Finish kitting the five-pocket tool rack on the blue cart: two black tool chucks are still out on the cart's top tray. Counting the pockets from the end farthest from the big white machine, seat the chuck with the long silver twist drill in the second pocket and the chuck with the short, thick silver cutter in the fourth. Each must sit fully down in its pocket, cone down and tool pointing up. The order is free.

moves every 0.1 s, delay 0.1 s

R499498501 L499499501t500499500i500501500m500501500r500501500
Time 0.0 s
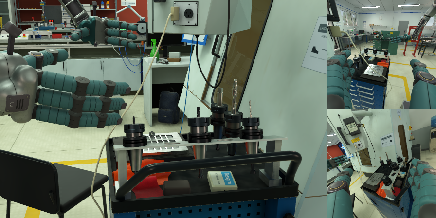C516 R456547458571507570565533431202t500381732i537616735m500616735r463616735e357442435 L442540633538507408408497462202t500620732i537383734m500383734r463383734e343446690

L500498496501499501500t500494500i500506500m500506500r500506500
L502497489502498502500t500488500i500512500m500512500r500512500
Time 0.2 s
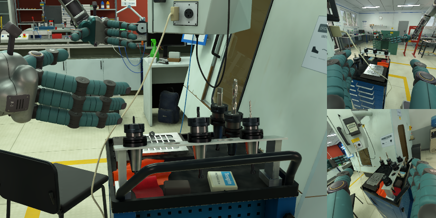C516 R456547458571507570565533431202t500381732i537616735m500616735r463616735e357442435 L442540633538507408408497462202t500619732i537384735m500384735r463384735e343446690

R498498500 L506495477504495504500t500489500i500512500m500512500r500512500
L509494465506492506500t500491500i500511500m500511500r500511500
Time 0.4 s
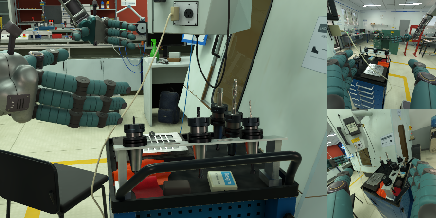C516 R456546458571507570565533431202t500381732i537616735m500616735r463616735e357442435 L443540630540509409408496460189t500610732i537393735m500393735r463393735e343444689

L514492454508490508500t500493500i500511500m500511500r500511500
L517493449510488510500t500494500i500511500m500511500r500511500
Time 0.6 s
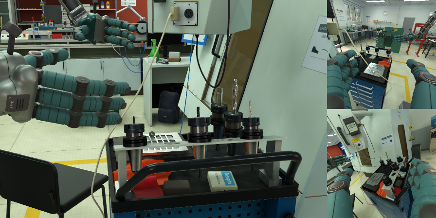C516 R456546458571507570565533431202t500381732i537616735m500616735r463616735e357442435 L446539623545514412411493454177t500605732i537400735m500400735r463400735e341439685

L519494447511487511500t500494500i500511500m500511500r500511500
L520494448512487511500t500493500i500511500m500511500r500511500
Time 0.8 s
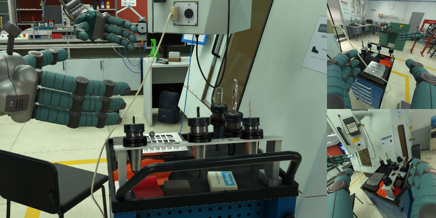C516 R456546458571507570565533431202t500381732i537616735m500616735r463616735e357442435 L450538612550523417416490447166t500602733i537407735m500407735r463407735e338432679

L522494450512487512500t500492500i500511500m500511500r500511500
L524495453512486512500t500491499i500511500m500511500r500511500
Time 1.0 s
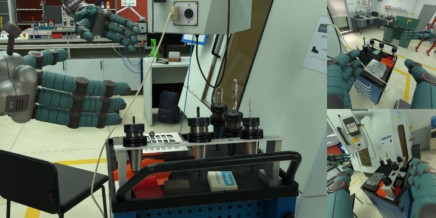C516 R456547458571507570565533431202t500381732i537616735m500616735r463616735e357442435 L455538601555533423422488439155t500598733i537414735m500414735r463414735e334426671

L525497455512486511500t500490499i500512500m500512500r500512500
L526498457512486510500t500490499i500512500m500512500r500512500
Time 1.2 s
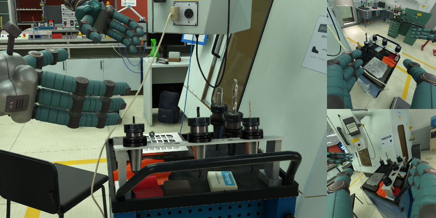C516 R456547458571507570565533431202t500381732i537616735m500616735r463616735e357442435 L460538592558544431429486431142t500592732i537421735m500421735r463421735e332421665

L525499464510488509500t500490500i500512500m500512500r500512500
L522499473508490507500t500489500i500510500m500510500r500510500
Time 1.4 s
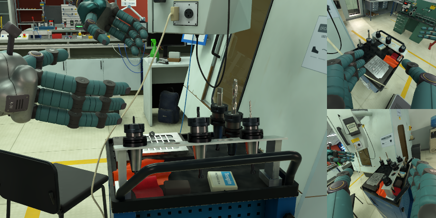C516 R456547458571507570565533431202t500381732i537616735m500616735r463616735e357442435 L466539583560553440436486424129t500586732i537429735m500429735r463429735e333419660

L520499481507491506500t500489500i500505500m500505500r500505500
L518499482506492505500t500488500i500503500m500503500r500503500
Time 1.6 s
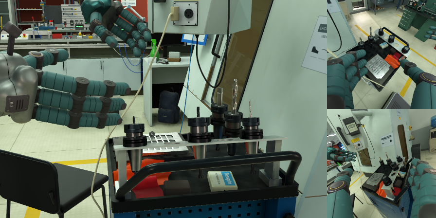C516 R456547458571507570565533431202t500381732i537616735m500616735r463616735e357442435 L471540578560560447442486420117t500580732i537435735m500435735r463435735e336418655

L516498485505493504500t500489500
L514499488505495503500t500499500e515496472
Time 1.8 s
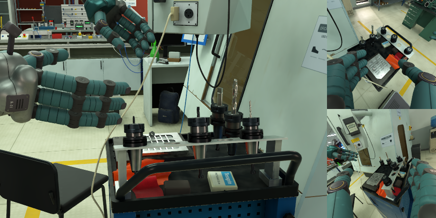C516 R456546458571507570565533431202t500381732i537616735m500616735r463616735e357442435 L474541575560564452446487417109t500573732i537436735m500436735r463436735e339417650

L513499491504495502500t500494500i500505500m500505500r500505500e513496471
L513500492504495502500t500496500i500501500m500501500r500501500e513496467
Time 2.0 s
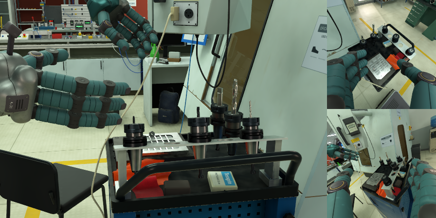C516 R456547458571507570564533431202t500381732i537616735m500616735r463616735e357441435 L477541572559567456449488415106t500571732i537437735m500437735r463437735e341416644

L512502491503496503500t500495500i500499500m500499500r500499500e512496462
L513501491504496503500m500498500r500498500e512497459
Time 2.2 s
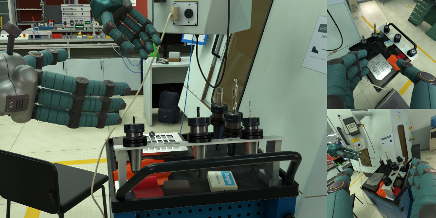C516 R456547458571507570565533431202t500381732i537616735m500616735r463616735e357441435 L480542570559569459452489413101t500568732i537439735m500439735r463439735e343415638

L514503491504495503500e513498455
L518504491505494503500e515500448
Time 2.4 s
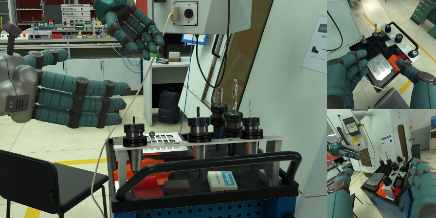C516 R456547458571507570565533431202t500381732i537616735m500616735r463616735e356442435 L483543568558572461454490412101t500566732i537437735m500438735r463438735e345414631

L522506490505494504500e519504443
L524507490506493505500e520508441
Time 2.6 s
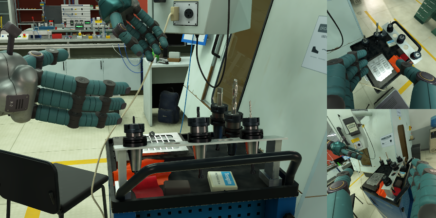C516 R456546458571507570565533431202t500381732i537616735m500616735r463616735e356441435 L487544567558574466458491410100t500566732i537437735m500437735r463437735e348414622

L529509491506493505500e524513440
L538514492507492505500e533522437
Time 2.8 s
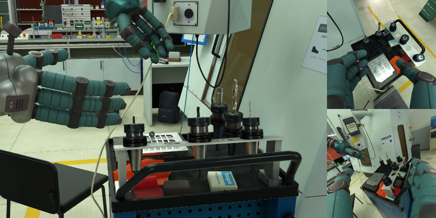C516 R456547458571507570564533431202t500381732i537616735m500616735r463616735e356441435 L492546565555578471463492408100t500566732i537437735m500437735r463437735e351415611

L547520495508491505500e542533443
L551525499508492505500e547540453
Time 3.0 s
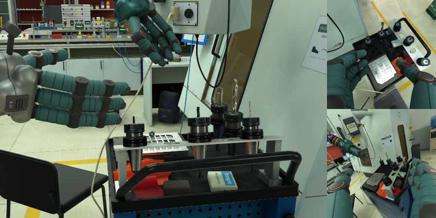C516 R456546458571507570564533431202t500381732i537616735m500616735r463616735e356441435 L501549563553582477468494406100t500566732i537437735m500437735r463437735e357419599

L551527506506493503500e547544464
L549527512503495501500e545544478
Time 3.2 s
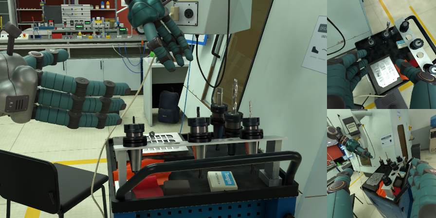C516 R456547458571507570564533431202t500381732i537616735m500616735r463616735e356441435 L512555563549586485473498404100t500566732i537437735m500437735r463437735e366427590

L544527515502497499500
L539525518
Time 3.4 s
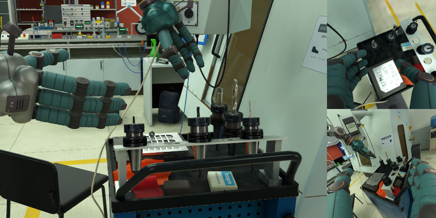C516 R456547458571507570564533431202t500381732i537616735m500616735r463616735e356441435 L522561566548587488476500403100t500566732i537437735m500437735r463437735e376436584

L531521516
L522516513499501497500
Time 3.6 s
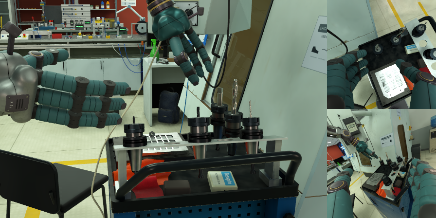C516 R456546458571507570564533431202t500381732i537616735m500616735r463616735e356441435 L529566569547587489477501403100t500566732i537437735m500437735r463437735e383444583

L513509508498501497500
L505503505
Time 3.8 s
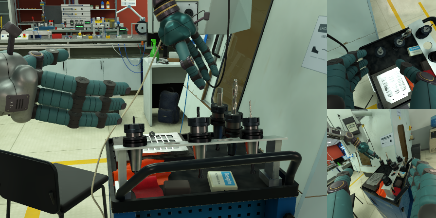C516 R456547458571507570565533431202t500381732i537616735m500616735r463616735e356441435 L534569571548587489476501403100t500566732i537437735m500437735r463437735e388449585

hold
hold
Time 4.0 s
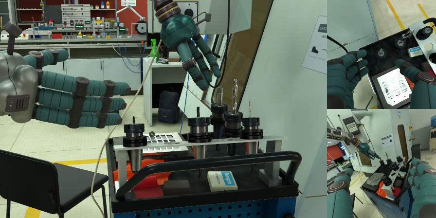C516 R456547458571507570565533431202t500381732i537616735m500616735r463616735e356441435 L535570571549586488476500403100t500566732i537437735m500437735r463437735e389450587

hold
hold
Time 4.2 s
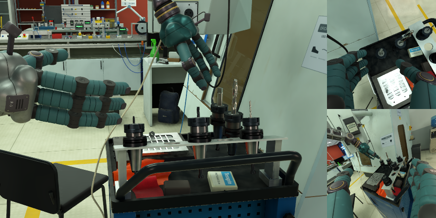C516 R456546458571507570565533431202t500381732i537616735m500616735r463616735e356441435 L535570571550586487476500403100t500566732i537437735m500437735r463437735e389449587

hold
L497498502
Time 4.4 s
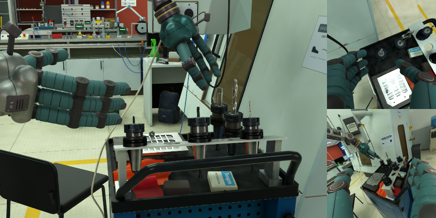C516 R456547458571507570565533431202t500381732i537616735m500616735r463616735e356441435 L535570571550586487476500403100t500566732i537437735m500437735r463437735e389449587

hold
hold
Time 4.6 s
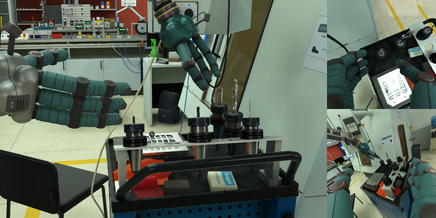C516 R456547458571507570565533431202t500381732i537616735m500616735r463616735e356441435 L535570572550586487476500403100t500566732i537437735m500437735r463437735e389449588

hold
hold
L501503500t500496500i500504500m500505500r500505500
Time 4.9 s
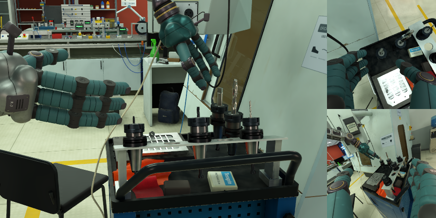C516 R456546458571507570565533431202t500381732i537616735m500616735r463616735e356441435 L535570572550586487476500403100t500566732i537437735m500437735r463437735e389449588

L504509500t500495500i500505500
L508519498t500495500i500505500m500505500r500505500
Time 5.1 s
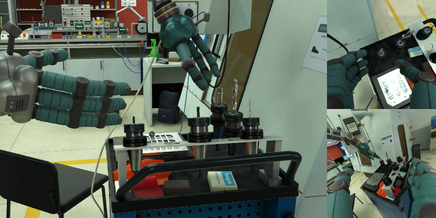C516 R456546458571507570565533431202t500381732i537616735m500616735r463616735e356441435 L535570572550586487476500403099t500565732i537438735m500438735r463438735e389449588

L513526497500500499500t500495500i500505500m500505500r500505500
L516532496t500495500i500505500
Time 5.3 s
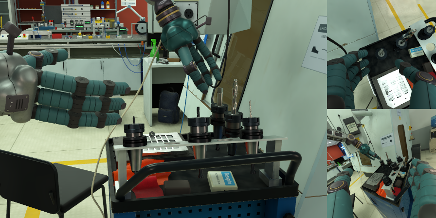C516 R456546458571507570565533431202t500381732i537616735m500616735r463616735e356441435 L537574571549586487476500403092t500562732i537441735m500442735r463442735e391453587

L517533497t500498500i500501500m500501500r500501500
L515529497t500491499i500505499m500505499r500505499
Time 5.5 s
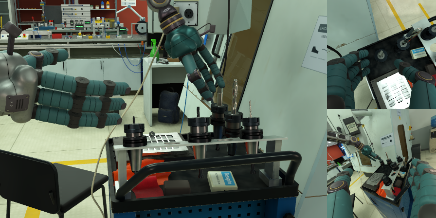C516 R456547458571507570565533431202t500381732i537616735m500616735r463616735e356441435 L540581570549586488476500403087t500560732i537444735m500444735r463444735e395459586

L512522498t500498500i500501500m500501500r500501500
L508514498t500493499i500504500m500504500r500504500
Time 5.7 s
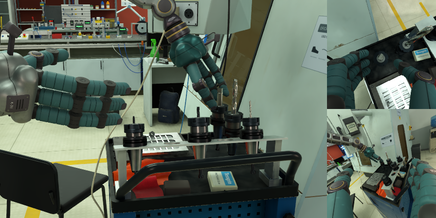C516 R456547458571507570565533431202t500381732i537616735m500616735r463616735e356441435 L544588569549586488476500403084t500557732i537445735m500445735r463446735e399465586

L505508499t500502500i500499500m500499500r500499500
L502503501
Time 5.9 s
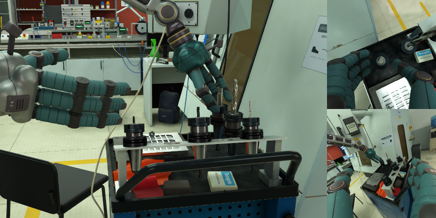C516 R456547458571507570565533431202t500381732i537616735m500616735r463616735e356441435 L546592568549586488476500403079t500555732i537447735m500447735r463447735e401469585

hold
hold
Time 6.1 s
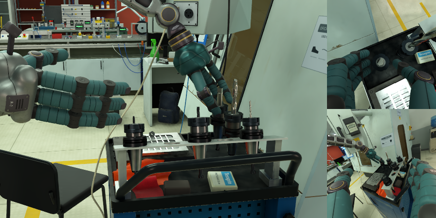C516 R456546458571507570565533431202t500381732i537616735m500616735r463616735e356441435 L547593568549586488476500403080t500555731i537447734m500447734r463447734e401471585

hold
hold
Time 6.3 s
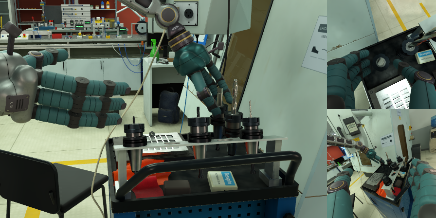C516 R456547458571507570565533431202t500381732i537616735m500616735r463616735e356441435 L547593568550586488476500403082t500556732i537446734m500446734r463446734e401470586

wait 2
L499497501
hold
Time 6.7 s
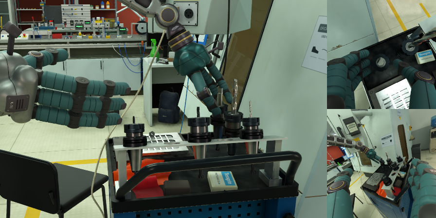C516 R456547458571507570565533431202t500381732i537616735m500616735r463616735e356441435 L547593568550586487476500403082t500556732i537446734m500446734r463446734e401470586

hold
L498498501
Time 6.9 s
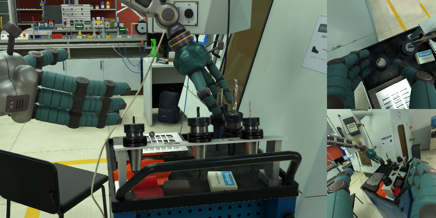C516 R456547458571507570565533431202t500381732i537616735m500616735r463616735e356441435 L547593568550586488476500403082t500556732i537446734m500446734r463446734e401470586

hold
Lt500495500i500505500m500505500r500505500
Lt500489500i500511500m500511500r500511500
Lt500488500i500512500m500512500r500512500
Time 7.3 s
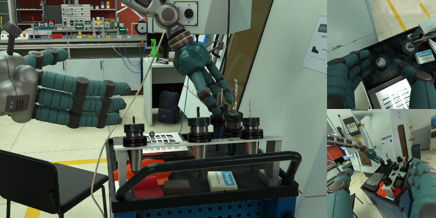C516 R456547458571507570565533431202t500381732i537616735m500616735r463616735e356441435 L547593568550586487476500403077t500554732i537448734m500449734r463449734e401470586

Lt500488500i500512500m500512500r500512500
Lt500488500i500512500m500512500r500512500
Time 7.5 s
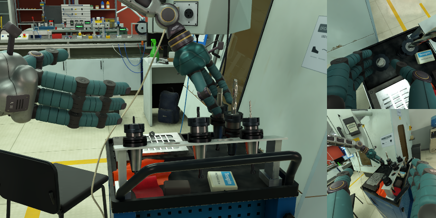C516 R456547458571507570565533431202t500381732i537616735m500616735r463616735e356441435 L547593568550586488476500403062t500546732i537457734m500457735r463457734e401470586

Lt500488500i500512500m500498500r500512500
Lt500502500i500511500r500511500
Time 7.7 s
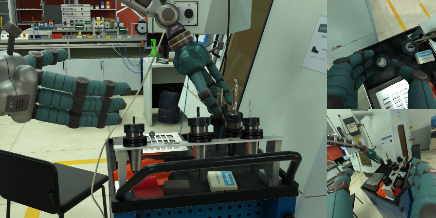C516 R456546458571507570565533431202t500381732i537616735m500616735r463616735e356441435 L547593568550586488476500403055t500542732i537464735m500459736r463464735e401470586

Lt500494498i500500499m500509498r500500499
Lt500488496i500501498m500517497r500501498
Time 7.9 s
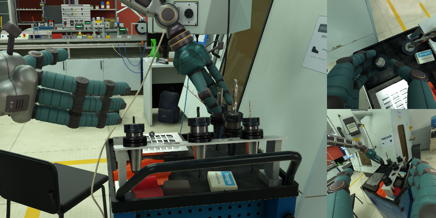C516 R456546458571507570565533431202t500381732i537616735m500616735r463616735e356441435 L547593568550586487476500403058t500541732i537471734m500455735r463471734e401470586

Lt500479493i500504497m500517496r500504497
Li500505498
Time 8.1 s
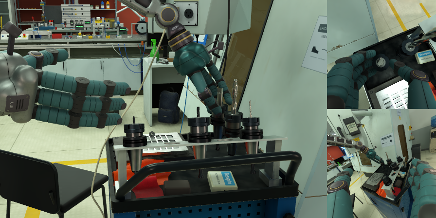C516 R456547458571507570565533431202t500381732i537616735m500616735r463616735e356441435 L547593568550586488476500403054t500540732i537470733m500457735r463470733e401470586

Lt500480494i500505499m500520496r500505499
Lm500523495
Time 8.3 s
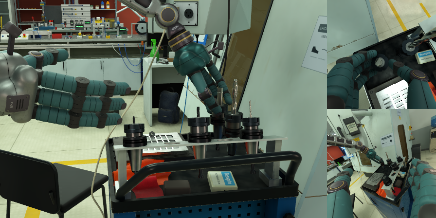C516 R456547458571507570565533431202t500381732i537616735m500616735r463616735e356441435 L547593568550586488476500403053t500537731i537473732m500455735r463472732e401470585

Lm500524495r500504500
Li500501500m500525494r500505499
hold
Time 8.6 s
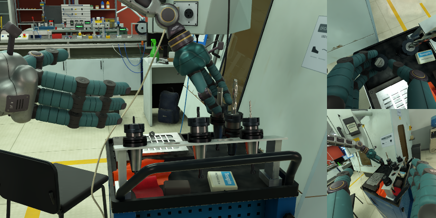C516 R456547458571507570565533431202t500381732i537616735m500616735r463616735e356441435 L547593568550586488476501403053t500536731i537475731m500454736r463473733e401470585

hold
hold
L498497500
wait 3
L498491500
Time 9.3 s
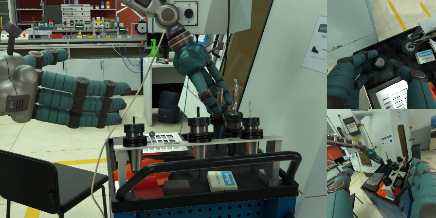C516 R456547458571507570565533431202t500381732i537616735m500616735r463616735e356441435 L547593568550586488476501403053t500536731i537476731m500455736r463473733e401470585

L497482500
L494469497498499500500
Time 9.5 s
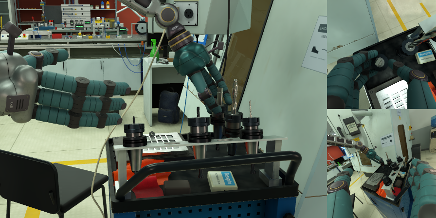C516 R456547458571507570565533431202t500381732i537616735m500616735r463616735e356441435 L546593568550586488476501403053t500536731i537476731m500455736r463473733e401470585

L489455494498498499500
L479445488497498499500
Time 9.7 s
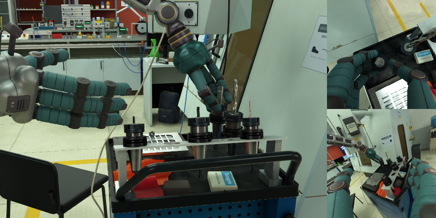C516 R457547458571507570565533431202t500381732i537616735m500616735r463616735e356441435 L546589568550586487476500403053t500536731i537476731m500455736r463473733e400467585

L472446482497497500500
L469451477496495500500
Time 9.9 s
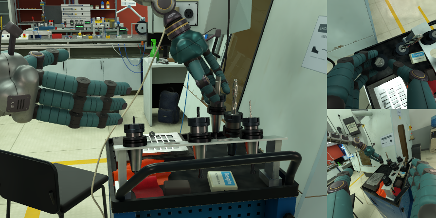C516 R456547458571507570565533431202t500381732i537616735m500616735r463616735e356441435 L543580565551585486478498403053t500536731i537476731m500455736r463473733e395460585

L468457472495494500500
L469461467494494500500
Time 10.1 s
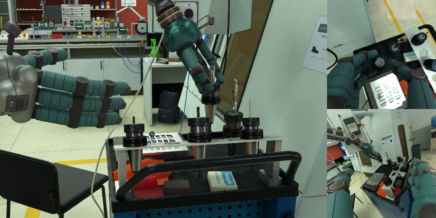C516 R456546458571507570565533432202t500381732i537616735m500616735r463616735e356441435 L537570561552584485481495402053t500536731i537476731m500455736r463473733e389451582

L472462464494494500500
L478464460494493500500
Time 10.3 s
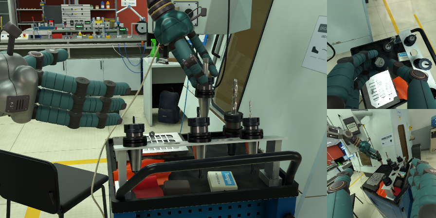C516 R456547458571507570565533432202t500381732i537616735m500616735r463616735e356441435 L531564554553583484485491402053t500536731i537476731m500455736r463473733e382444580

L484467455494493500500
L495472451495494500500
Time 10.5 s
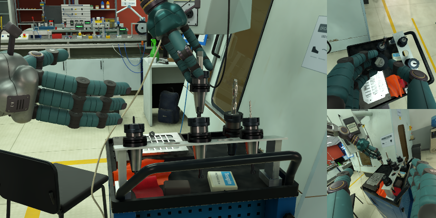C516 R456547458571507570565533432202t500381732i537616735m500616735r463616735e356441435 L526557546554582483490486401053t500536731i537476731m500455736r463473733e377440575

L506477449496496500500
L517485450497497500500
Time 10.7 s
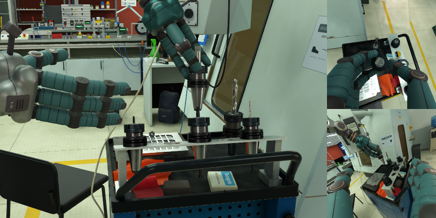C516 R456546458571507570565533431202t500381732i537616735m500616735r463616735e356441435 L525552536555582482494482402053t500536731i537476731m500455736r463473733e373440569

L523492453498498499500
L524497460
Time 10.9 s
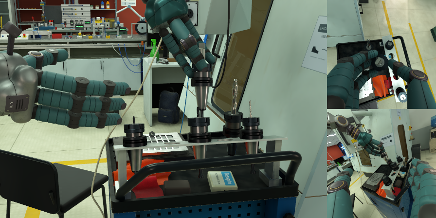C516 R456547458571507570565533431202t500381732i537616735m500616735r463616735e356441435 L528550526554582482497480402053t500536731i537476731m500455736r463473733e375445562

L521499468
L515499478
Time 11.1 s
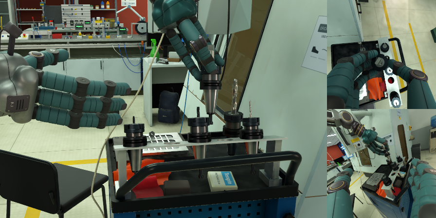C516 R456547458571507570565533431202t500381732i537616735m500616735r463616735e356441435 L533551516553583483499481402053t500536731i537476731m500455736r463473733e379453557

L510498486498501497500
L504496495t500484495m500526493r500505498
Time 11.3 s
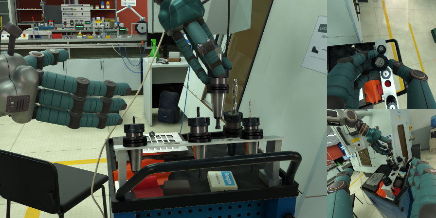C516 R456547458571507570565533431202t500381732i537616735m500616735r463616735e356441435 L537552511554583483499481402053t500536731i537476731m500455736r463473733e382460554

L500494500
hold
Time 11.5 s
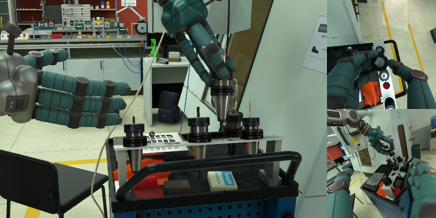C516 R456547458571507570565533431202t500381732i537616735m500616735r463616735e356441435 L539553509554582483498480402053t500536731i537476731m500455736r463473733e384462554

hold
hold
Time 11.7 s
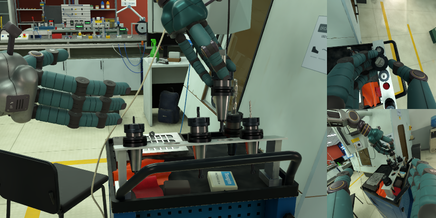C516 R456547458571507570565533431202t500381732i537616735m500616735r463616735e356441435 L539553509555582482498480402053t500536731i537476731m500455736r463473732e383462554

hold
L498493503
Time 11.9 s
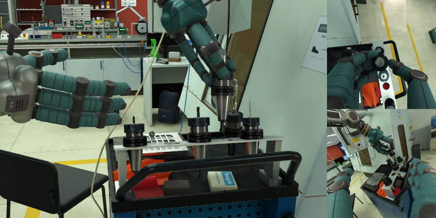C516 R456547458571507570565533431202t500381732i537616735m500616735r463616735e356441435 L539552509555581481497479402053t500536731i537476731m500455736r463473732e383461554

L498492503
hold
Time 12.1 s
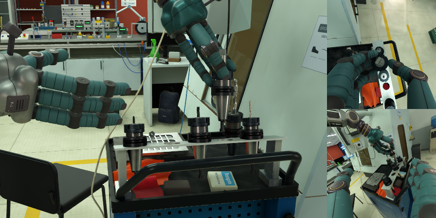C516 R456547458571507570565533431202t500381732i537616735m500616735r463616735e356441435 L539552509555581482498479402053t500536731i537476731m500455736r463474732e383461554

hold
hold
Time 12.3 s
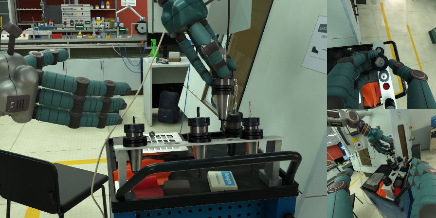C516 R456547458571507570565533431202t500381732i537616735m500616735r463616735e356441435 L539552509555581481497479402053t500536731i537476731m500455736r463473732e383461555

L497500500499500498500
L497507499499500497500
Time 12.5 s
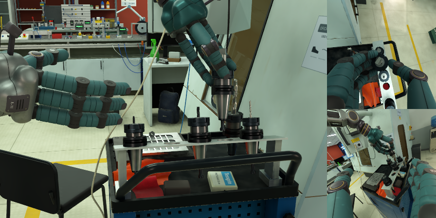C516 R456547458571507570565533431202t500381732i537616735m500616735r463616735e356441435 L539552509555581481497479402053t500536731i537476731m500455736r463474732e383461555

L496517497498499496500
L497524495498499496500
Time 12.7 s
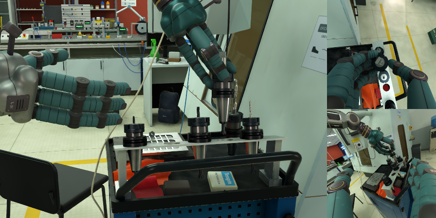C516 R456547458571507570565533431202t500381732i537616735m500616735r463616735e356441435 L539555509557580481497479402053t500536731i537476731m500455736r463474732e383461554

L497532492
L498536491
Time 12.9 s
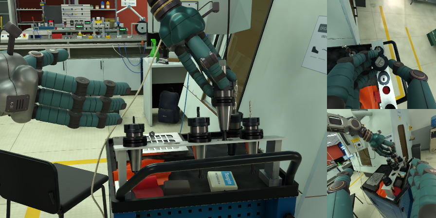C516 R456547458571507570565533431202t500381732i537616735m500616735r463616735e356441435 L539562507559578480497478403053t500536731i537476731m500455736r463474732e383461553

L499535492
L499529493
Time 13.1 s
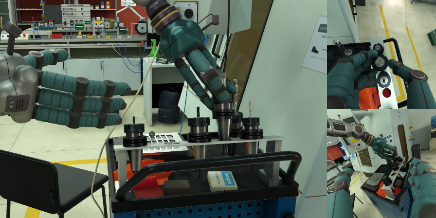C516 R456547458571507570565533431202t500381732i537616735m500616735r463616735e356441435 L539570505559578480497478403053t500536731i537476731m500455736r463474732e384465551

L498520494
L497513496
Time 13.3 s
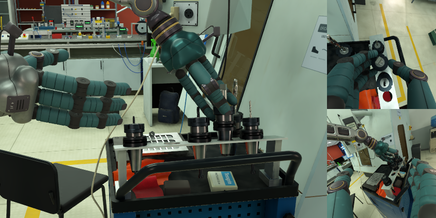C516 R456547458571507570565533431202t500381732i537616735m500616735r463616735e356441435 L540577503559578481497478403053t500536731i537476731m500455736r463474732e386470550

L497508498
L498504499
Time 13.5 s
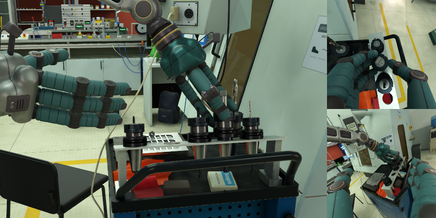C516 R456547458571507570565533431202t500381732i537616735m500616735r463616735e356441435 L540581502559578481497478403053t500536731i537476731m500455736r463474732e386472549

L498500500
hold
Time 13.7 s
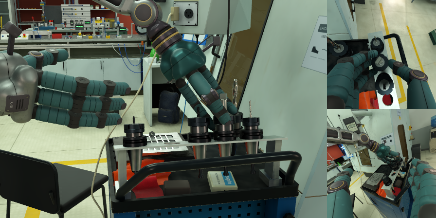C516 R456547458571507570565533431202t500381732i537616735m500616735r463616735e356441435 L540582502559578480497478403053t500536731i537476731m500455736r463474732e387474548

hold
L498498501t500488497m500520495r500503499
L498497501t500496499m500507499r500501500
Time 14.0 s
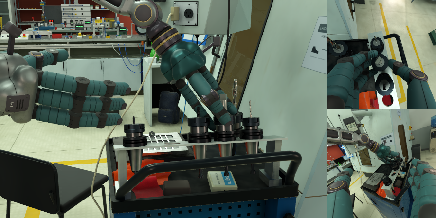C516 R456547458571507570565533431202t500381732i537616735m500616735r463616735e356441435 L540582502559578480497478403053t500536731i537476731m500455736r463474732e387474548

Lt500501500i500499500m500499500r500499500
L498495502t500501500i500498500m500499500r500499500
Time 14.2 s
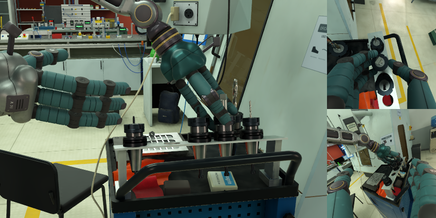C516 R456546458571507570565533431202t500381732i537616735m500616735r463616735e356441435 L540582502559578480497478403054t500537731i537476731m500454736r463473732e387474548

L496491504t500502500i500497500m500499500r500498500
L492485506t500502500i500497500m500499500r500498500
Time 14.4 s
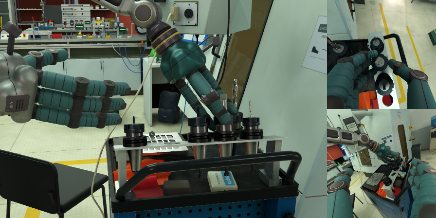C516 R456547458571507570565533431202t500381732i537616735m500616735r463616735e356441435 L540582502559578480497477403057t500538731i537475731m500452736r463472733e387474549

L486477509t500506500i500492501m500496499r500493500
L479472512501500501500t500512500i500482502m500491499r500483501
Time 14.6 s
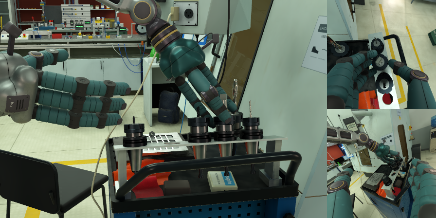C516 R456547458571507570565533431202t500381732i537616735m500616735r463616735e356441435 L539580503560578480497477403059t500539731i537473731m500452736r463470733e386471549

L471470518502501501500t500516500i500477502m500488498r500479501
L464472523503501501500t500518500i500476502m500486499r500478501
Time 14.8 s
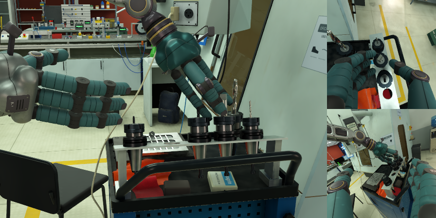C516 R456547458571507570565533432202t500381732i537616735m500616735r463616735e356441435 L536574505560577480497477403067t500544732i537466733m500448736r463463733e383464550

L459479528504502502500t500516500i500480501m500487499r500482501
L458488531505502503500m500493500
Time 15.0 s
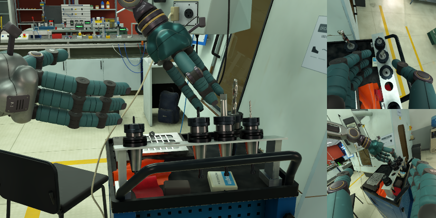C516 R456547458571507570565533432202t500381732i537616735m500616735r463616735e356441435 L529568509560577480496479402086t500554732i537450734m500440735r463449734e377454553

L464499537507504503500t500506500m500498500
L474508541509505503500m500502500r500498500
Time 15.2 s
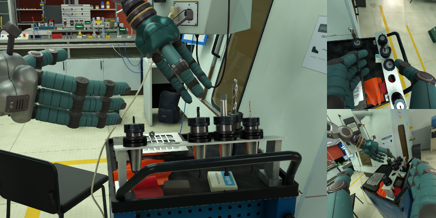C516 R456546458571507570565533432202t500381732i537616735m500616735r463616735e356441435 L521565515560578481494481402101t500563732i537439734m500433735r463439735e372446556

L497513542510505504500m500504500
L520513539510505504500
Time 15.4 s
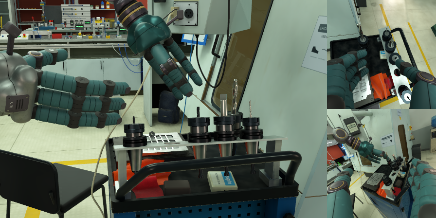C516 R456546458571507570565533432202t500381732i537616735m500616735r463616735e357441435 L515566523559579483490487401103t500565732i537438734m500433735r463438735e369441560

L538510534509504503500
L543505528506503502500
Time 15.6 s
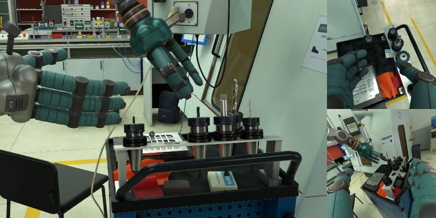C516 R456546458571507570565533431202t500381732i537616735m500616735r463616735e356441435 L518569531557581487487493401101t500565732i537438734m500436735r463438735e373443562

L539499522503502501500
L533496519502502499500
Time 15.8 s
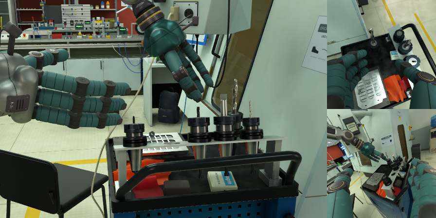C516 R456547458571507570565533431202t500381732i537616735m500616735r463616735e356441435 L528571536555583489484498401100t500565732i537438734m500436735r463438735e380450563

L523496514501501498500
L515497510
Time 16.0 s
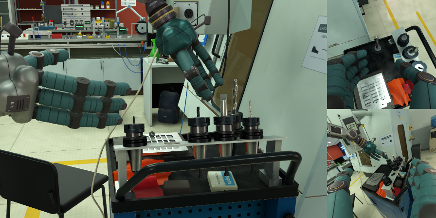C516 R456547458571507570565533431202t500381732i537616735m500616735r463616735e356441435 L535571540554584490483499401100t500565732i537438734m500437735r463438735e385455565

L507498505
hold
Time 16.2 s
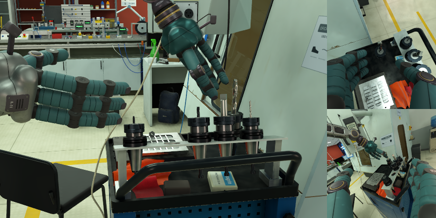C516 R456546458571507570565533431202t500381732i537616735m500616735r463616735e356441435 L539570542554584490483500402100t500565732i537438734m500437735r463438735e388458567

L498497501
hold
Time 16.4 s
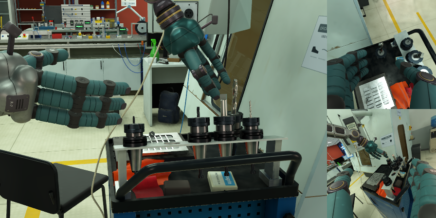C516 R456547458571507570565533431202t500381732i537616735m500616735r463616735e356441435 L540571542554583490483500402100t500565732i537438734m500437735r463438735e388458567

hold
hold
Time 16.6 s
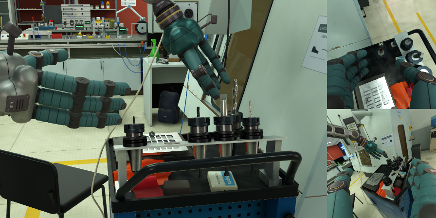C516 R456547458571507570565533431202t500381732i537616735m500616735r463616735e356441435 L540570542555583490483500401100t500565732i537438734m500437735r463438735e388457567

L499499500
L499500500
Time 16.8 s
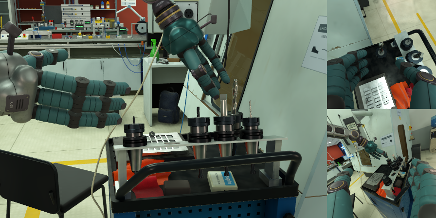C516 R456547458571507570565533431202t500381732i537616735m500616735r463616735e356441435 L540570542555583490483500401100t500565732i537438734m500437735r463438735e388457567

hold
hold
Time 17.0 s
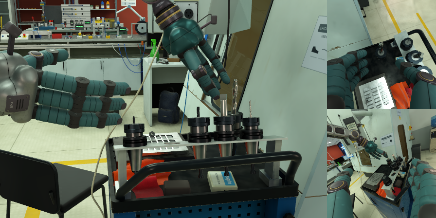C516 R456547458571507570565533431202t500381732i537616735m500616735r463616735e356441435 L540571542555583490483500401100t500565732i537438734m500437735r463438735e388458567

hold
L501502500t500497500i500503500m500503500r500503500
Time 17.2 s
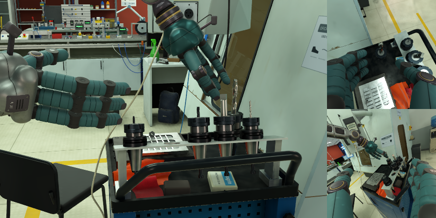C516 R456547458571507570565533431202t500381732i537616735m500616735r463616735e356441435 L540571542555583490483500401100t500565732i537438734m500437735r463438735e388458567

L505509500t500495500i500505500m500505500r500505500
L511518499m500505500r500505500
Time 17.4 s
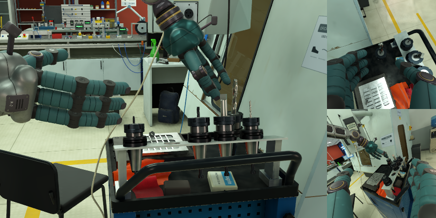C516 R456546458571507570565533431202t500381732i537616735m500616735r463616735e356441435 L540572542555583490483500401098t500564732i537439734m500438735r463439735e388458567

L516525499t500495500i500505500m500505500r500505500
L519530497t500495500i500505500m500505500r500504500
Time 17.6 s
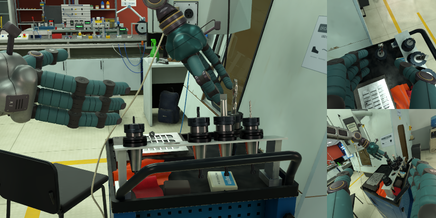C516 R456546458571507570565533431202t500381732i537616735m500616735r463616735e356441435 L543576541555583491483500401092t500561732i537442734m500441735r463442735e391462566

L520532497t500498500i500501500m500501500r500501500
L518527498t500491499i500504500m500505500r500505500
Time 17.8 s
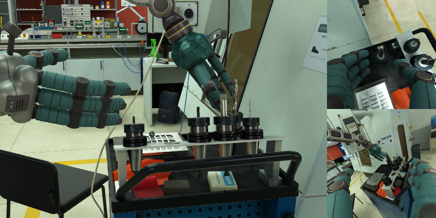C516 R456547458571507570565533431202t500381732i537616735m500616735r463616735e356441435 L547583541554584491483500401086t500558732i537445734m500444735r463444735e395470566

L514521499t500498500i500501500m500502500r500501500
L509513499t500493499i500505499m500505499r500505499
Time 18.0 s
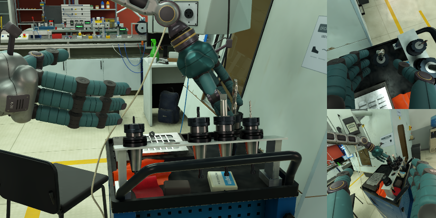C516 R456547458571507570565533431202t500381732i537616735m500616735r463616735e356441435 L551589540554584491483500401081t500555731i537446734m500445735r463446735e399478566

L505509500t500502501i500499500m500500499r500499500
L502503500i500499500m500499500r500499500
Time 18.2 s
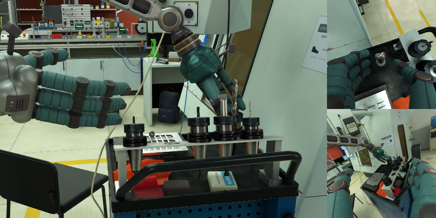C516 R456547458571507570565533431202t500381732i537616735m500616735r463616735e356441435 L553592540554583491483500401077t500553731i537448734m500447734r463448734e401483566

hold
Lt500502500
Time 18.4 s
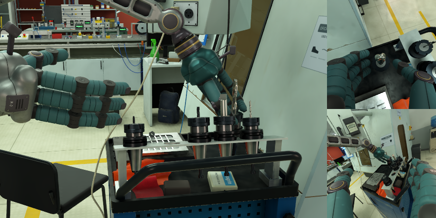C516 R456547458571507570565533431202t500381732i537616735m500616735r463616735e356441435 L554593540555583490483500401080t500555732i537446734m500446734r463447734e401484567

hold
hold
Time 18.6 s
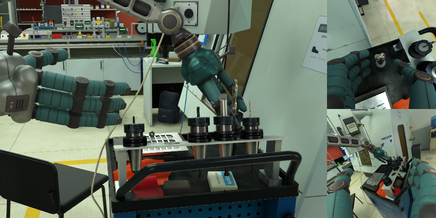C516 R456547458571507570565533431202t500381732i537616735m500616735r463616735e356441435 L554593539555583490483500401082t500556732i537446734m500446734r463446734e401484567

hold
Lt500494500i500505500m500505500r500505500
Lt500488500i500511500m500511500r500511500
Lt500488500i500511500m500512500r500512500
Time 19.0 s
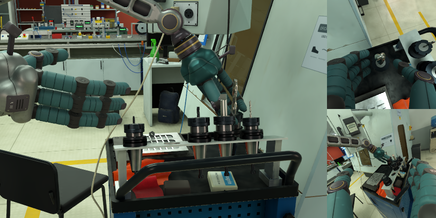C516 R456547458571507570565533431202t500381732i537616735m500616735r463616735e356441435 L554593539555583490483500401080t500556732i537447734m500447734r463447734e401484567

Lt500488500i500511500m500512500r500512500
Lt500487500i500511500m500506500r500512500
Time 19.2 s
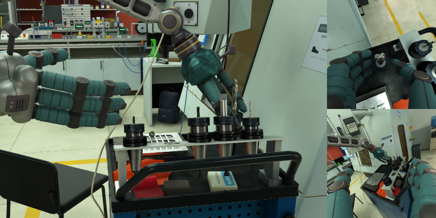C516 R456547458571507570565533431202t500381732i537616735m500616735r463616735e356441435 L554593539555583490483500401064t500547732i537455734m500455734r463456734e401484567

Lt500487500i500511500m500498500r500512500
Lt500501499i500511500r500511500
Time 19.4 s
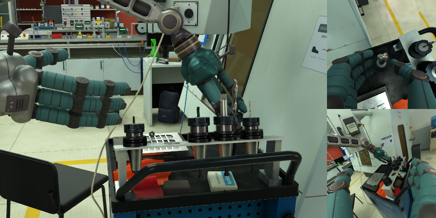C516 R456547458571507570565533431202t500381732i537616735m500616735r463616735e356441435 L554593540555583490483500401056t500542732i537462734m500458735r463463735e401484567

Lt500497499i500499500m500507499r500499500
Lt500489496i500500499m500515497r500501498
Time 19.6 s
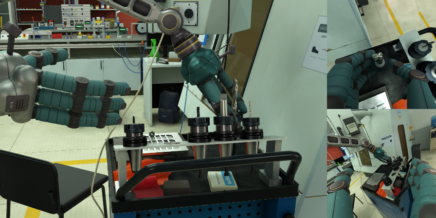C516 R456546458571507570565533431202t500381732i537616735m500616735r463616735e356441435 L554593539555583490483500401057t500539733i537468734m500454735r463469735e401484567

Lt500479493i500503498m500516497r500505497
Lt500478492i500506497r500507497
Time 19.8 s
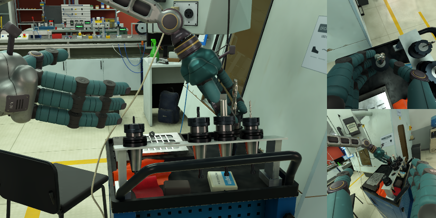C516 R456547458571507570565533431202t500381732i537616735m500616735r463616735e356441435 L554593539555583490483500401055t500540732i537467734m500457735r463468734e401484567

Lt500479493i500506498m500519496r500507498
Lm500522495
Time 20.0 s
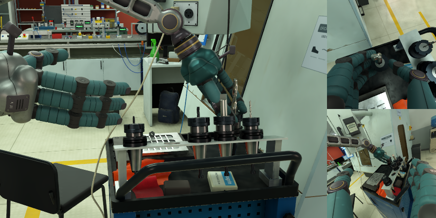C516 R456547458571507570565533431202t500381732i537616735m500616735r463616735e356441435 L554593540555583491483500401053t500536731i537471732m500454736r463471732e401484566

Lm500523494r500505499
hold
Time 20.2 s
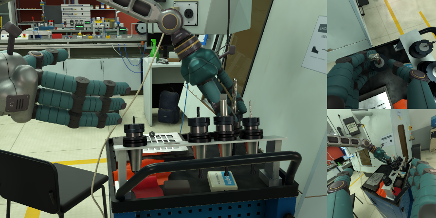C516 R456546458571507570565533431202t500381732i537616735m500616735r463616735e356441435 L554593540555583491483501401053t500535731i537472732m500454736r463472732e401484566

L499494500
L498488501
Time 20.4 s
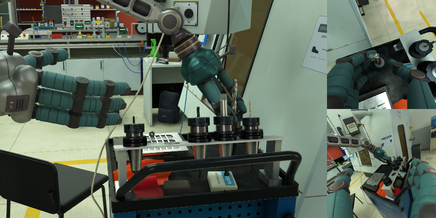C516 R456547458571507570565533431202t500381732i537616735m500616735r463616735e356441435 L554593540555583491483501401053t500535731i537472732m500454736r463472732e401484566

L496477501
L492463502499499499500
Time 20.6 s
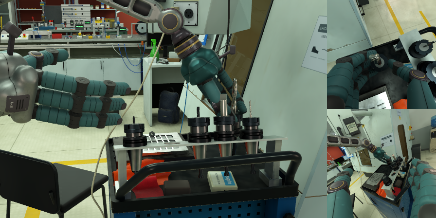C516 R456547458571507570565533431202t500381732i537616735m500616735r463616735e356441435 L554593540555583491483501401053t500535731i537472732m500454736r463474732e401484566

L485451504499498499500
L474445507498497500500m500524494r500502500e480461493
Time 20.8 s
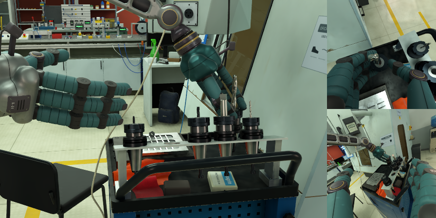C516 R457547458571507570565533431202t500381732i537616735m500616735r463616735e356441435 L553588540555583490483500401053t500535731i537473732m500454736r463474732e399479566

L465448507498495501500e474456492
R498498501 L459453507498494501500e470456490
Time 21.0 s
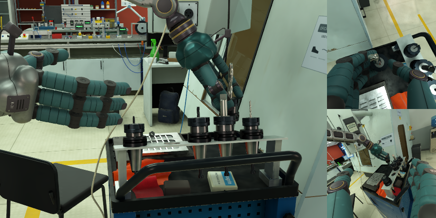C516 R456547458571507570565533432202t500381732i537616735m500616735r463616735e356441435 L549578541556582490485498401053t500535731i537473732m500454736r463474732e394470566

L455461504498493501500e467460487
L453466503498492502500i500502500m500526493r500503499e465465485
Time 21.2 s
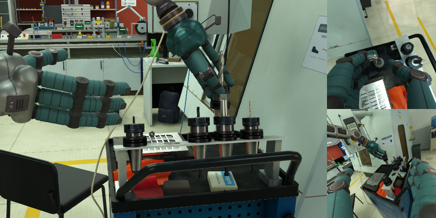C516 R456546458571507570565533432202t500381732i537616735m500616735r463616735e356441435 L541569542556582491489496401053t500535731i537473732m500454736r463474732e387458565

L451469497497490502500e465469482
L450471493497489502500e463474477
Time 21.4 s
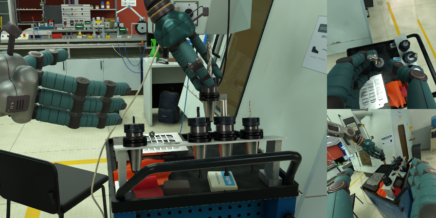C516 R456547458571507570565533432202t500381732i537616735m500616735r463616735e356442435 L532563542557582491494494400053t500535731i537473732m500453736r463474732e379449563

L451474484496489502500e461482470
L454476476496489503500e462491463
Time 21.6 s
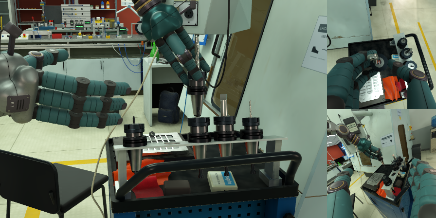C516 R456547458571507570565533432202t500381732i537616735m500616735r463616735e356441435 L522558541557582493501490400053t500535731i537473732m500454736r463474732e370441560

L460480467496488503500e465501458
L468482459497488502500e471510454
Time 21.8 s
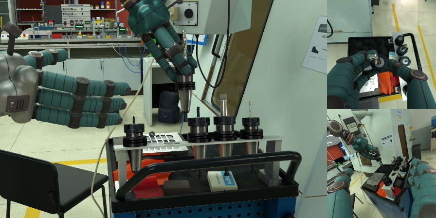C516 R456547458571507570565533432202t500381732i537616735m500616735r463616735e356442435 L513554537557582493509486401053t500535731i537473732m500454736r463474732e361437555

L477487452498489501500e477520452
L486491448498491501500e485528453
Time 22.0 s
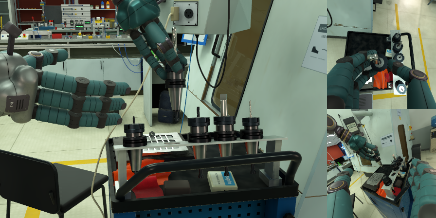C516 R456547458571507570565533432202t500381732i537616735m500616735r463616735e356441435 L506551529556583495517483403053t500535731i537473732m500454736r463474732e354437548

L493494451498493500500e493531459
L498498457498495499500e499530467
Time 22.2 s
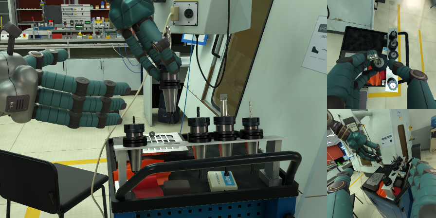C516 R456547458571507570565533431202t500381732i537616735m500616735r463616735e356441435 L503550518556583498524481405053t500535731i537473732m500453736r463474732e349441539

L500499467499496499500e502526476
L499499478499498499500
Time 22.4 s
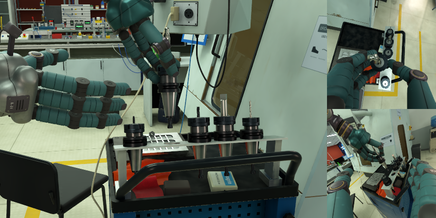C516 R456547457571507570565533431202t500381732i537616735m500616735r463616735e356441435 L502551509555583499529480406053t500535731i537473732m500454736r463474732e348446532

L499497487
hold
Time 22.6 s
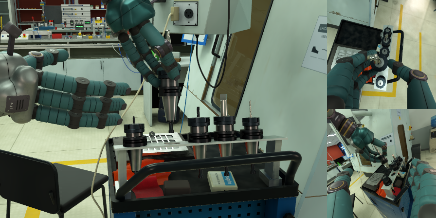C516 R456547458571507570565533431202t500381732i537616735m500616735r463616735e356441435 L503552503555584501531480407053t500535731i537473732m500454736r463474732e349450529

hold
L497494501499500499500
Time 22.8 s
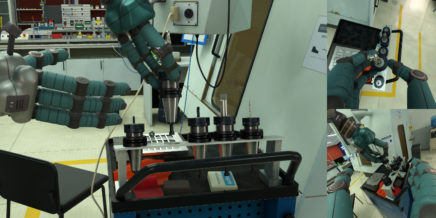C516 R456547458571507570565533431202t500381732i537616735m500616735r463616735e356441435 L503552502555583500531480407053t500535731i537473732m500454736r463474732e349451528

hold
hold
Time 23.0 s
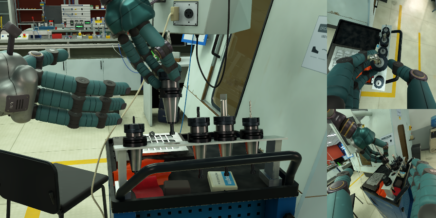C516 R456547458571507570565533431202t500381732i537616735m500616735r463616735e356441435 L503552502556583500530479407053t500535731i537473732m500453736r463474732e348451528

L498500500
L498507499500500499500
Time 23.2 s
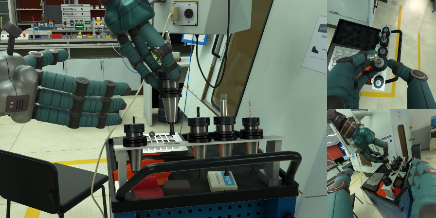C516 R456547458571507570565533431202t500381732i537616735m500616735r463616735e356441435 L503552502556583500531479407053t500535731i537473732m500454736r463474732e348451528

L498517496
L498523494
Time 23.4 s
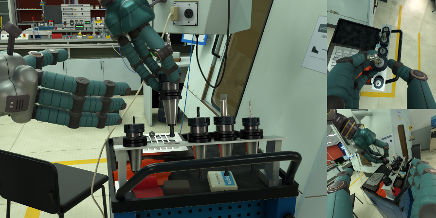C516 R456547458571507570565533431202t500381732i537616735m500616735r463616735e356441435 L503554501556583500531479407053t500535731i537473732m500454736r463474732e349452528

L498530492t500482495i500501500m500527492
L499534491
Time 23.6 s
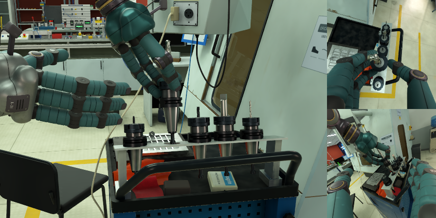C516 R456547458571507570565533431202t500381732i537616735m500616735r463616735e356441435 L503560500556583500531479407053t500535731i537473732m500454736r463474732e350455526

L499533491499500499500
L499529492
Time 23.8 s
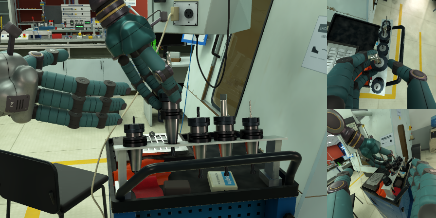C516 R456547458571507570565533431202t500381732i537616735m500616735r463616735e356441435 L504568498556583500531479407053t500535731i537473732m500454736r463474732e351459524

L498521495
L498513497
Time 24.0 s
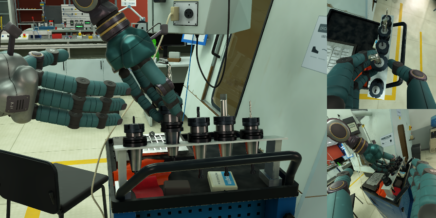C516 R456547458571507570565533431202t500381732i537616735m500616735r463616735e356441435 L504575496556583500531479407053t500535731i537473732m500453736r463474732e352463522

L498507498
L498503498
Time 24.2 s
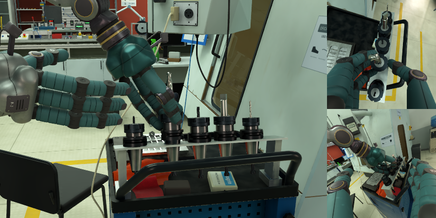C516 R456547458571507570565533431202t500381732i537616735m500616735r463616735e356441435 L504580495557583500531479407053t500535731i537473732m500453736r463474732e353465521

L498499499
hold
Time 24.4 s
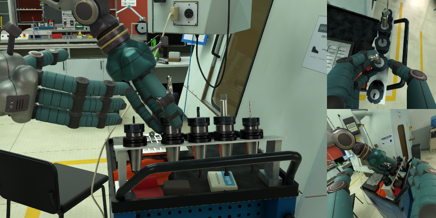C516 R456547458571507570565533431202t500381732i537616735m500616735r463616735e356441435 L504582494556583500531479407053t500535731i537473732m500453736r463474732e354467520

hold
L497496501
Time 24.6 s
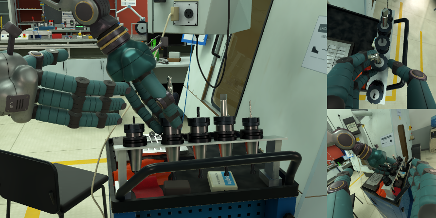C516 R456547458571507570565533431202t500381732i537616735m500616735r463616735e356441435 L504582494556583500531479407053t500535731i537473732m500453736r463473732e354467520

Le504504500
Le506502503
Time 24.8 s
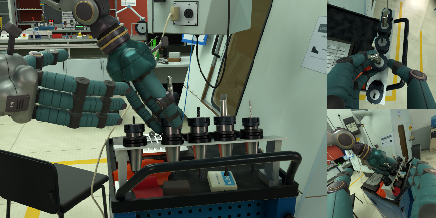C516 R456547458571507570565533431202t500381732i537616735m500616735r463616735e356441435 L504582494556583499530479407053t500535731i537473732m500453736r463474732e354467521

Le508499506
L498499500t500490497i500501500m500517496r500502500e509498508
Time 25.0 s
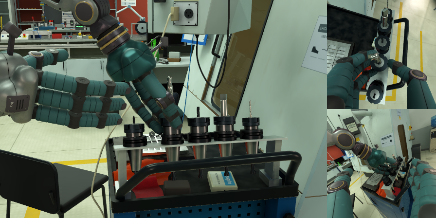C516 R456547458571507570565533431202t500381732i537616735m500616735r463616735e356441435 L504582494556583500530479407053t500535731i537473732m500453736r463474732e354466521

Lt500498500i500501500m500503500r500501500e509498508
L498498501t500501500i500499500m500499500r500499500
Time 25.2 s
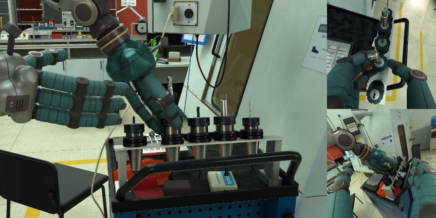C516 R456547458571507570565533431202t500381732i537616735m500616735r463616735e356441435 L504582494557582500531479407054t500535732i537472732m500453736r463473732e355465522

L498497501t500501500i500498500m500499500r500498500
L497495501t500502500i500497500m500499500r500497500
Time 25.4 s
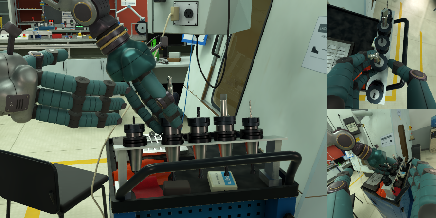C516 R456547458571507570565533431202t500381732i537616735m500616735r463616735e356441435 L504582494557582500530478407057t500536732i537472733m500451737r463473732e356464523

L495490503t500503500i500497500m500499500r500497500
L492481504t500509500i500489501m500495499r500488501
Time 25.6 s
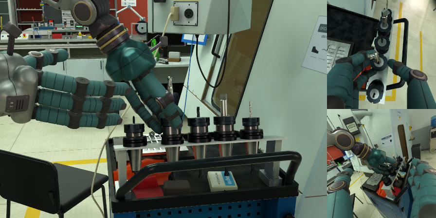C516 R456547458571507570565533431202t500381732i537616735m500616735r463616735e356441435 L504581494557582499530478407059t500537732i537470733m500450737r463470733e355464523

L488471505t500514500i500483501m500490498r500482501
L482463504501500500500t500517500i500479501m500486498r500477501
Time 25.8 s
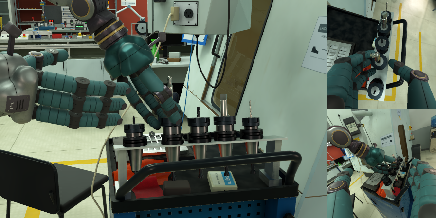C516 R456547458571507570565533431202t500381732i537616735m500616735r463616735e356441435 L502577495557582499530478407066t500542732i537464733m500447736r463464733e354461524

L476457501502500501500t500518500i500480501m500485499r500479501
L471454499t500516500i500483501m500488500r500484501
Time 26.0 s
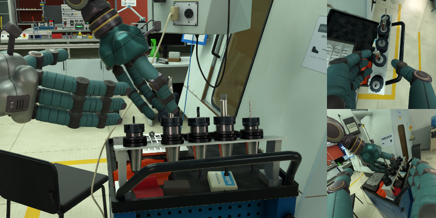C516 R456547458571507570565533432202t500381732i537616735m500616735r463616735e356441435 L499569495557582499529478407086t500552732i537451734m500438735r463449734e350456525

L468455495503499501500m500495500
L464458493505499501500m500500499
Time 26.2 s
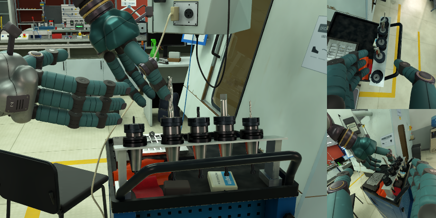C516 R456547458571507570565533432202t500381732i537616735m500616735r463616735e356441435 L493560495557582499529479407103t500562732i537440735m500431735r463439735e344451526

L462461490507499502500m500503500
L465463492508499502500m500504500
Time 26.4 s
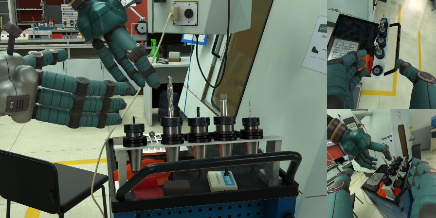C516 R456547458571507570565533432202t500381732i537616735m500616735r463616735e356441435 L486552493557582502529482406105t500565732i537438735m500431734r463438735e336447525

L473465501508499502500m500505500
L483468508506499502500m500504500e493492503
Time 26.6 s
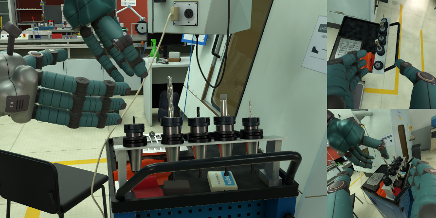C516 R456547458571507570565533432202t500381732i537616735m500616735r463616735e356441435 L479545491556582506530486405103t500565732i537437735m500434735r463437735e329445524

L490474509e501489509
L494483507502499501500e503494506
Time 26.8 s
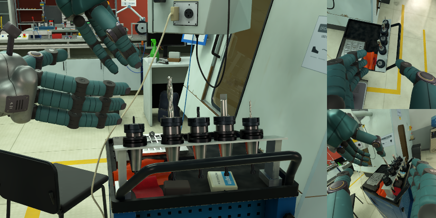C516 R456547458571507570565533432202t500381732i537616735m500616735r463616735e357441435 L476539493556583509530490405101t500565732i537437735m500436735r463437735e325443524

L495493504
L497497501
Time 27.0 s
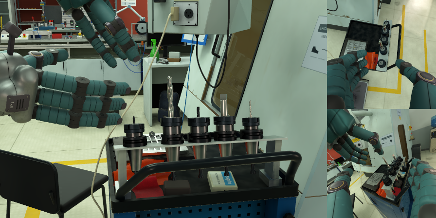C516 R456547458571507570565533431202t500381732i537616735m500616735r463616735e357441435 L475536494555583510531491405100t500565732i537437735m500437735r463437735e325440527

hold
hold
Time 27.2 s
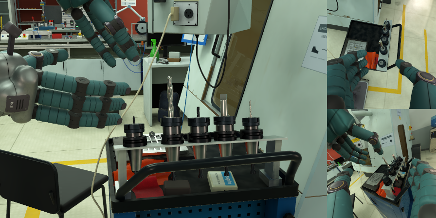C516 R456547458571507570565533431202t500381732i537616735m500616735r463616735e357441435 L475536494555583510531491405100t500565732i537437735m500437735r463437735e325440527

hold
hold
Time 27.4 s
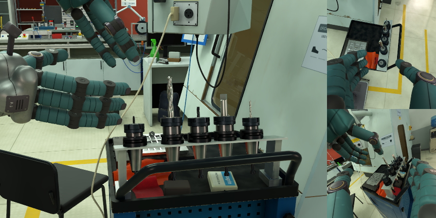C516 R456547458571507570565533431202t500381732i537616735m500616735r463616735e356441435 L475536494555583510531491405100t500565732i537437735m500437735r463437735e325440526

L498498502
L498498502
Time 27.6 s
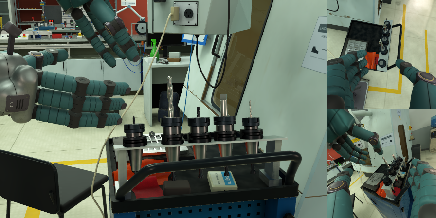C516 R456547458571507570565533431202t500381732i537616735m500616735r463616735e356441435 L475536494555583510531491405100t500565732i537437735m500437735r463437735e325440526

hold
hold
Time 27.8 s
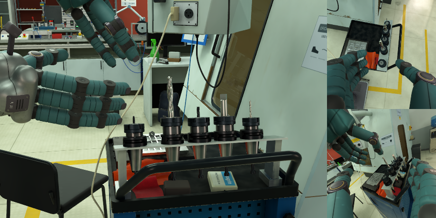C516 R456547458571507570565533431202t500381732i537616735m500616735r463616735e356441435 L475536494555583510531491405100t500565732i537437735m500437735r463437735e325440526

hold
hold
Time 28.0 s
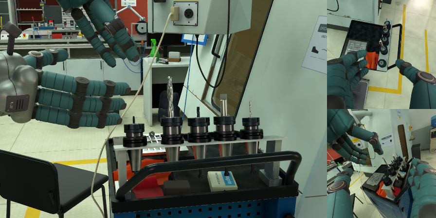C516 R456547458571507570565533431202t500381732i537616735m500616735r463616735e356441435 L475536494555583510531491405100t500565732i537437735m500437735r463437735e325440526

hold
hold
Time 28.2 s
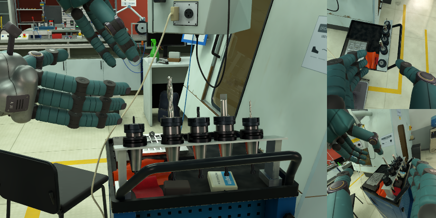C516 R456547458571507570565533431202t500381732i537616735m500616735r463616735e357441435 L475536494555583510531491405100t500565732i537437735m500437735r463437735e325440526

hold
hold
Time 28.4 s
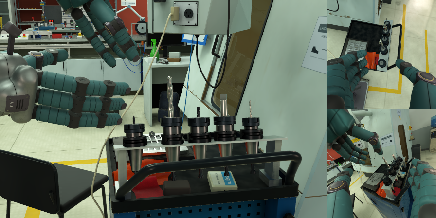C516 R456547458571507570565533431202t500381732i537616735m500616735r463616735e357441435 L475536494555583510531491405100t500565732i537437735m500437735r463437735e325440526

done
